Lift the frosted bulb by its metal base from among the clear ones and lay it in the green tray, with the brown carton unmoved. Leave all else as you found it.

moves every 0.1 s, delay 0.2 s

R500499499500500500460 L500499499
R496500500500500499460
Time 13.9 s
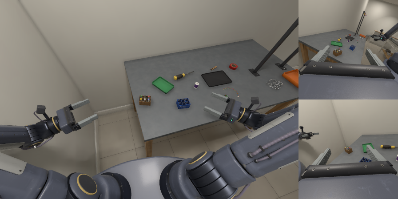C553 R572626344417507555556517581110e602550287 L439620327580507560560480422110e402544263

R491501502499501498460
R480503507498502495460
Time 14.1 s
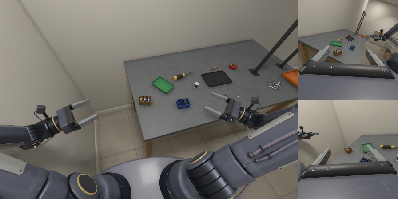C553 R572626344417507556556517581110e601550287 L439620327580507560560479422110e402544263

R469506512497502491460
R460508514495503489460
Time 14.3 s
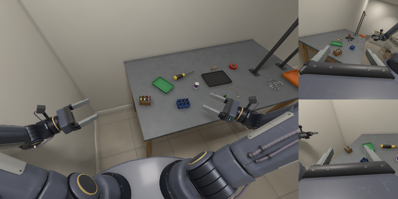C553 R569627345418510556557517580086e601550287 L439620327580507560560479422110e402544263

R456511516494504488460
R453513517494503487467
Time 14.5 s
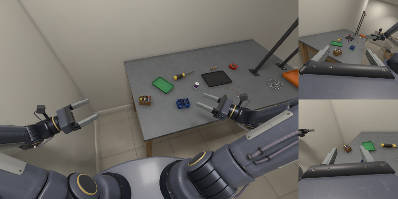C553 R562629348420517557559514579063e598547287 L439620327580507560560479422110e402544263

R454515516494503487500
R455517516494503487500
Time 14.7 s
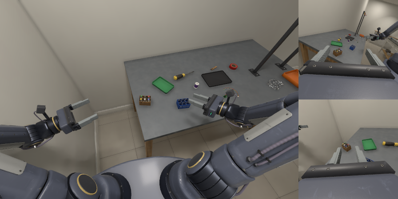C553 R552631352423526558563512577034e594544287 L439620327580507560560479422110e403544263

R455519516493503487500
R456520517493503488500
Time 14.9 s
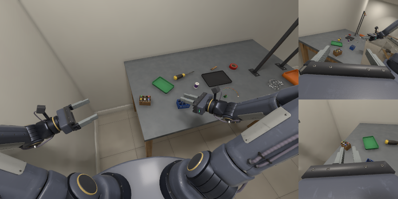C553 R542635355427536559565509575023e591543288 L439620327580507560560479422110e403544263

R456521517493503489500
R458523517494503489500
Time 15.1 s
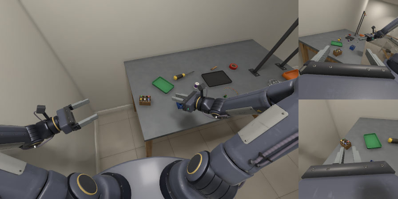C553 R532639359432546558567507573023e589543291 L439620327580507560560479422110e403544263

R458525517494502490500
R459526517493502490500
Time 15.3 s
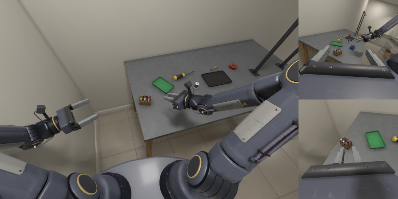C553 R523644363437553557569505572023e586544298 L439620327580507560560479423110e403544263

R460526518494502491500e443504536
R465523516495502492500e439503527
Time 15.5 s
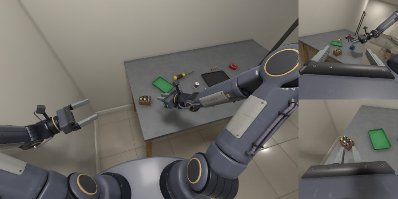C553 R513650366442561555570503571023e580546306 L439620327580507560560479423110e403544263

R471520514496502494500e442503518
R480514511497501496500e457503510
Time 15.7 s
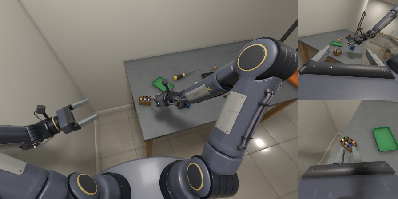C553 R505655370447567553571502570023e569547314 L440620327580507560560479423110e403544262

R487509507498500497500e472503506
R494504503e485502503
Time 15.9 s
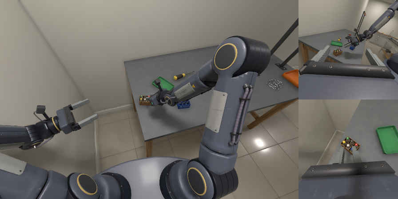C553 R499660372450570551572501569023e557548318 L440620327580507560560479423110e403544262

Re494501501
hold
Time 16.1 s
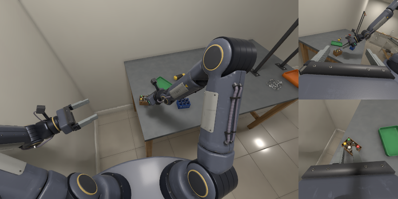C553 R497661374452572550572500569023e550549319 L440620327580507560560479422110e403544262

hold
hold
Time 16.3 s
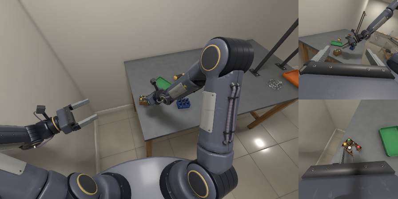C553 R496661374452572550572500569023e548549319 L440620327580507560560479422110e403544262

hold
hold
R501499499
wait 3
R499502502
R497505505
R494510509500501500500
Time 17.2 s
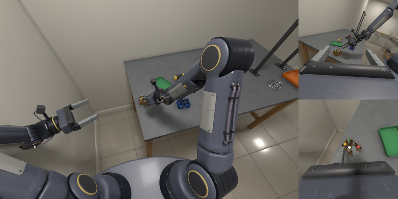C553 R496661374452572550572500569023e549549319 L440620327580507560560479422110e403544262

R492514512e478511511
R493516510e475512510
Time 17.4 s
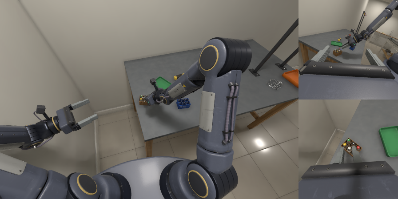C553 R496662375452572550572500569023e548550320 L440620327580507560560479422110e403544262

R495516505e481512509
R499514502e489511508
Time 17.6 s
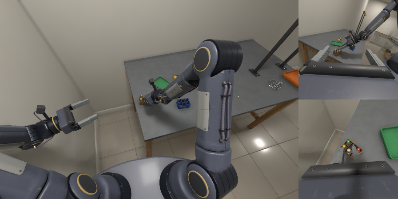C553 R494666378452572550573500568023e543552323 L440620327580507560560479422110e403544262

R501511500501500500495e493509507
R501508499e496506505
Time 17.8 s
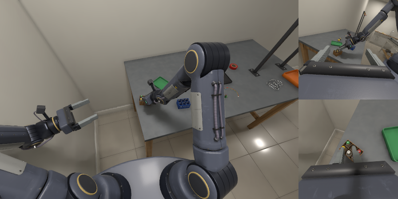C553 R493669379452572550573500569023e539555325 L440620327580507560560479422110e403544262

R501504499e498504503
R501501500500500500495e499502502
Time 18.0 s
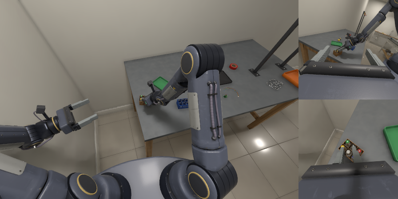C553 R492672379452572551573500569023e538557326 L440620327580507560560479422110e403544262

R501500499e500501501
R501500499500500500496e500501500
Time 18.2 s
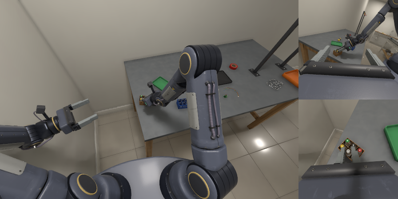C553 R493673379452572551573500569018e537558327 L440620327580507560560479422110e403544262

hold
R501500499500500500496
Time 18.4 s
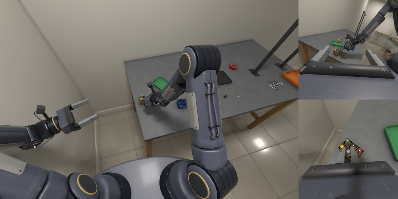C553 R493673379452572551573500569014e537558327 L440620327580507560560479422110e403544262

hold
hold
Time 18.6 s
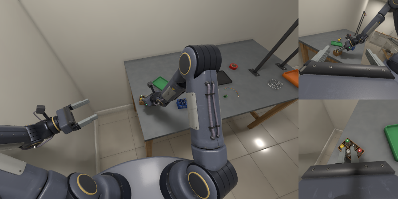C553 R493673379452572551573500569013e537558327 L440620327580507560560479422110e403544262

R501498499
R500495499
R500491499
R500487499
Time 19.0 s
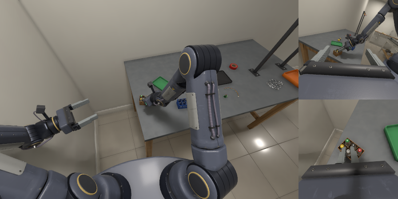C553 R493673379452572551573500569013e537558326 L440620327580507560560479422110e403544262

R501484500
R501482500
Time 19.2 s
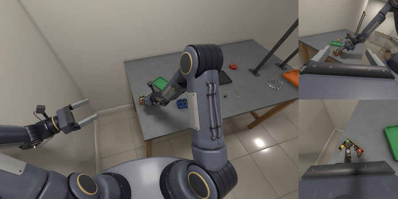C553 R493671379452572551573500569013e538556326 L440620327580507560560479422110e403544262

R500482499
R500482499
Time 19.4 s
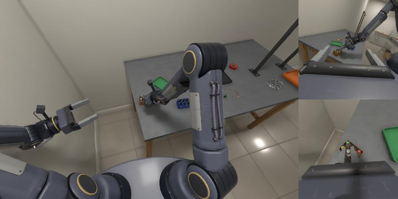C553 R493668379452572551573500569013e539554324 L440620327580507560560479422110e403544262

R501480499
R501478499
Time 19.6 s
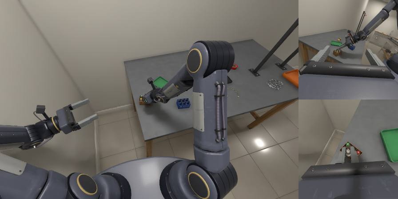C553 R493664379452572551573500569013e541552322 L440620327580507560560479422110e403544262

R501482499
R501488500
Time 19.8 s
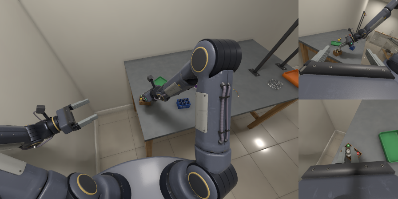C553 R493660379452572551573500569013e544549319 L440620327580507560560479422110e403544262

R500494500
hold
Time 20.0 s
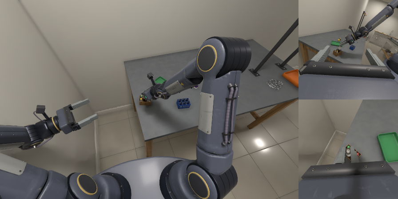C553 R493656379452572551573500569013e546547317 L440620327580507560560479422110e403544262

R501499499
hold
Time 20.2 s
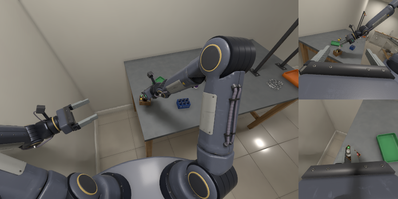C553 R493655379452572551573500569013e547547317 L440620327580507560560479422110e403544262

R501499499500500499500
R502498501502498497500
R503498503505495495500
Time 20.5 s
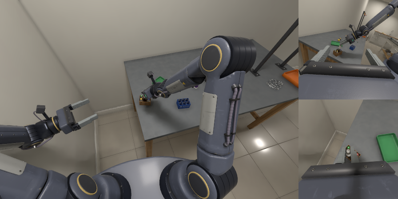C553 R493655379452572551573500569013e547546316 L440620327580507560560479422110e403544262

R506497506508490490500
R509497509512485485500
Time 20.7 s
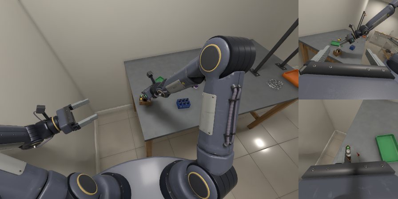C553 R493654380453572551571496570013e546546316 L440620327580507560560479422110e403544262

R513497513514481480500
R515499516516479477500
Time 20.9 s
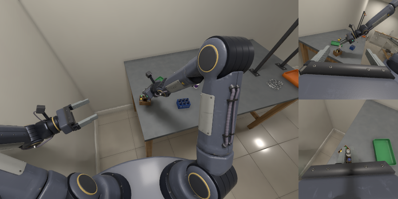C553 R494654382455572552564485576013e545546316 L440620327580507560560479422110e403544262

R517500517516478476500e488502502
R517502518515477475500e488504504
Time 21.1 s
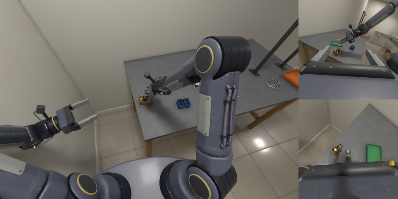C553 R497653385458573554548467581013e543545315 L440620327580507560560479422110e403544262

R519504519514478475500 L501500499
R519505518513477476500
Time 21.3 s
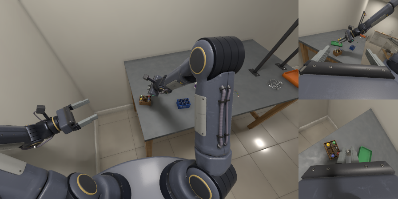C553 R501654389462574556526450583013e540546315 L440620327580507560560479422110e403544262

R520506519513476475500
R520509519512477474500
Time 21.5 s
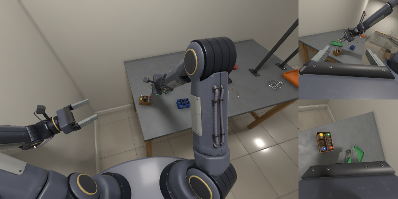C553 R504655393466574558502439579013e537547316 L440620327580507560560479422110e403544262

R519510519511477474500
R519511518510477474500
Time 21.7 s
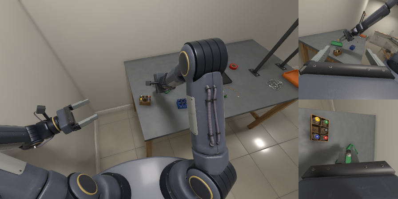C553 R508657398469575559477434571013e534549317 L440620327580507560560479422110e403544262

R520513518509477474500
R520515517508476474500
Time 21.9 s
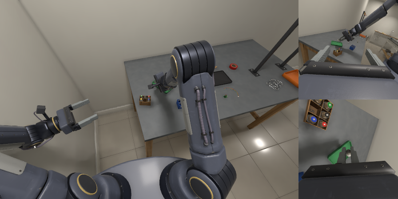C553 R512659402474575560453435560013e529552319 L440620327580507560560479422110e403544262

R519516516507476474500
R518517515507476473500
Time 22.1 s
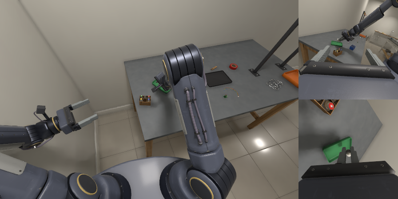C553 R516663406478576561431444545013e524556321 L440620327580507560560479422110e403544262

R516519513506476474500
R515519512505477475500
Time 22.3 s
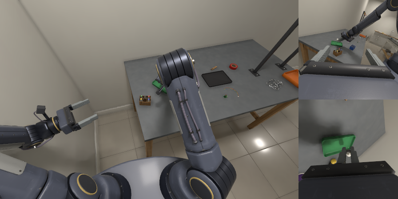C554 R520666410481577561414457528013e520561323 L440620327580507560560479422110e403544262

R513518510504479477500
R509514507503483482500
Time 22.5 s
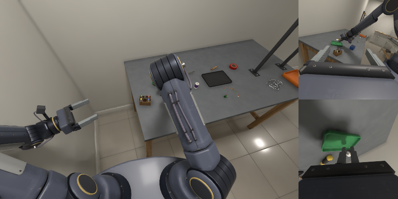C553 R523671413485577562404474510013e515566325 L440620327580507560560479422110e403544262

R506509503502489488500
R504506501501494493500
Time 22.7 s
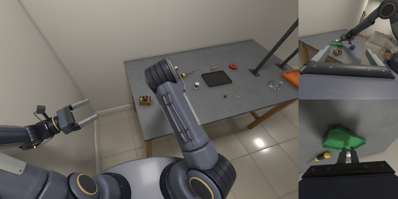C554 R526675415488578562401490494013e512572327 L440620327580507560560479422110e403544262

R502503500500497496500
hold
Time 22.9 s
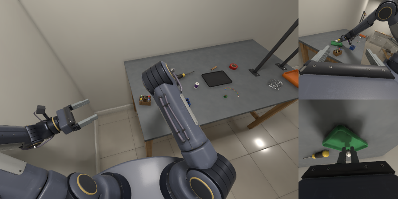C554 R527677415490578562401498487013e510576328 L440620327580507560560479422110e403544262

hold
hold
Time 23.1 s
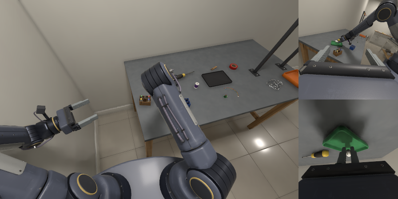C554 R527677416491578562401500485013e509577328 L440620327580507560560479422110e403544262

R501502499
R501505499
R501509499
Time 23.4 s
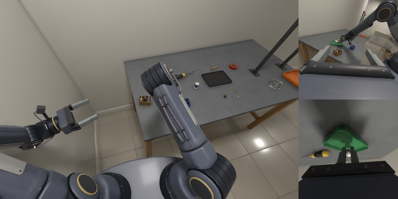C554 R527677416491578562401500485013e509577328 L440620327580507560560479422110e403544262

R501511499
R501509500
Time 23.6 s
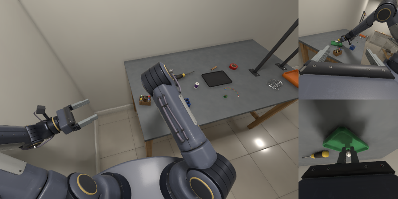C554 R527678416491578562401500485013e509578328 L440620327580507560560479422110e403544262

R501507500
R501505499
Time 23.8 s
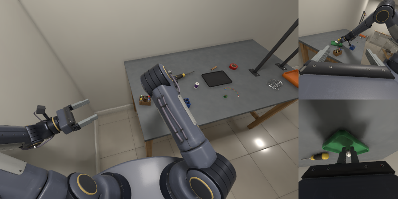C554 R527681416491578562401500485013e508580329 L440620327580507560560479422110e403544262

R501503499501500501500
hold
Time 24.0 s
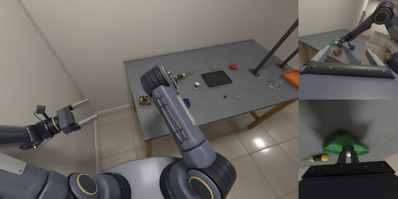C554 R527682416491578562401500485013e508581330 L440620327580507560560479422110e403544262

R501500499500500500500
hold
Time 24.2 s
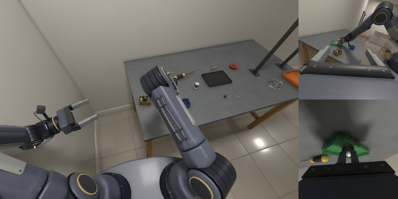C554 R527683416490578562401499485013e508582330 L440620327580507560560479422110e403544262

hold
R500499499500500500523
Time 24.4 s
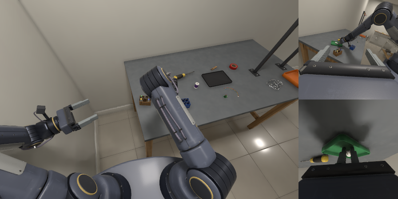C554 R527683416490578562401500485013e508582330 L440620327580507560560479422110e403544262

hold
hold
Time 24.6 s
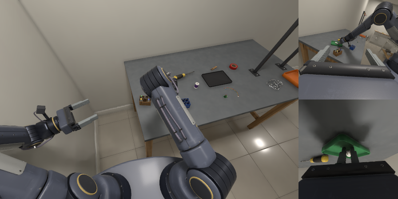C554 R527683416491578562401500485013e508582330 L440620327580507560560479422110e403544262

R501500499
hold
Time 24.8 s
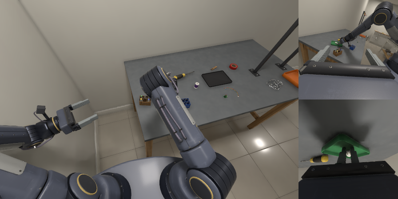C554 R527683416491578562401500485013e508582330 L440620327580507560560479422110e403544262

hold
R501498499
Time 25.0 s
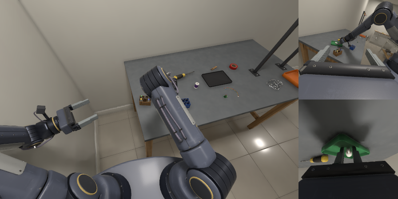C554 R527683416491578562401500485031e507582330 L440620327580507560560479422110e403544262

R501494497
R501488495
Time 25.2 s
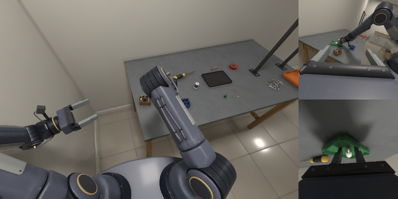C554 R527683416491578562401500485036e507582330 L440620327580507560560479422110e403544262

R502478491
R502468485
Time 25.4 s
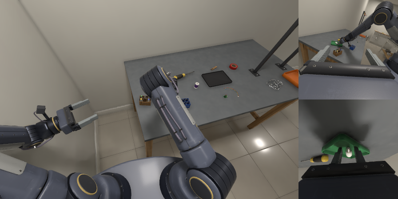C554 R527683415491578562401500485036e507581329 L440620327580507560560479422110e403544262

R503462479
R504460476
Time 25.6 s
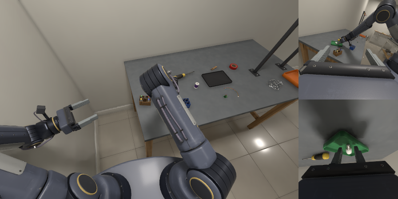C554 R527678414491578562401500486036e508577327 L440620327580507560560479422110e403544262

R504464476
R503470478
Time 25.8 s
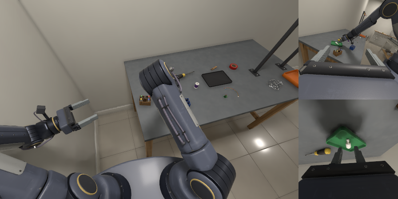C554 R528670410491578562401500485036e508570323 L440620327580507560560479422110e403544262

R503480484
R502487490
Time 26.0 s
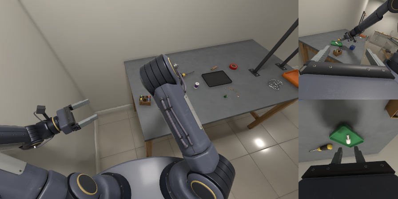C553 R529662404490577562401500485036e509562318 L440620327580507560560479422110e403544262

R502494495
hold
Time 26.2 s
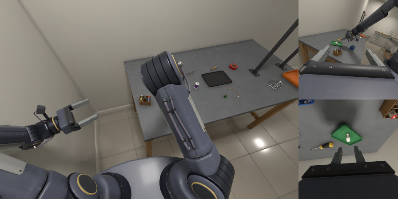C553 R529657401490578562401500485036e510557314 L440620327580507560560479422110e403544263

hold
hold
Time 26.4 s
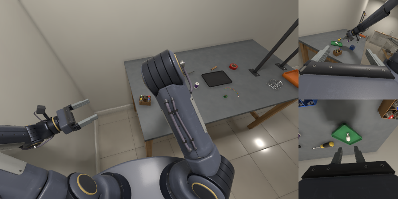C553 R529656400491578562401500485036e511555313 L440620327580507560560479422110e403544263

hold
hold
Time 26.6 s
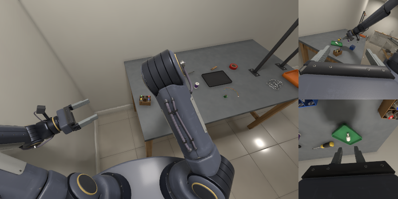C553 R529656400491578562401500485036e511555313 L440620327580507560560479422110e403544262

hold
hold
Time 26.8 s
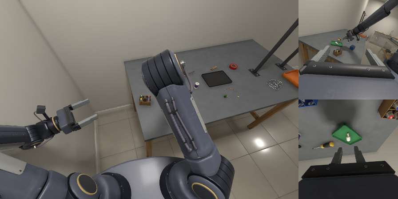C553 R529656400491578562401500485036e511555313 L440620327580507560560479422110e403544262

hold
hold
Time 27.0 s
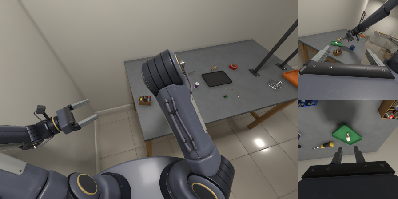C553 R529656400491578562401500485036e511555313 L440620327580507560560479422110e403544262

hold
hold
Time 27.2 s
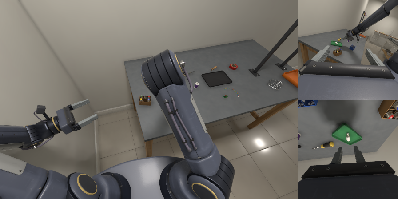C553 R529656400491578562401500485036e511555313 L440620327580507560560479422110e403544262

done
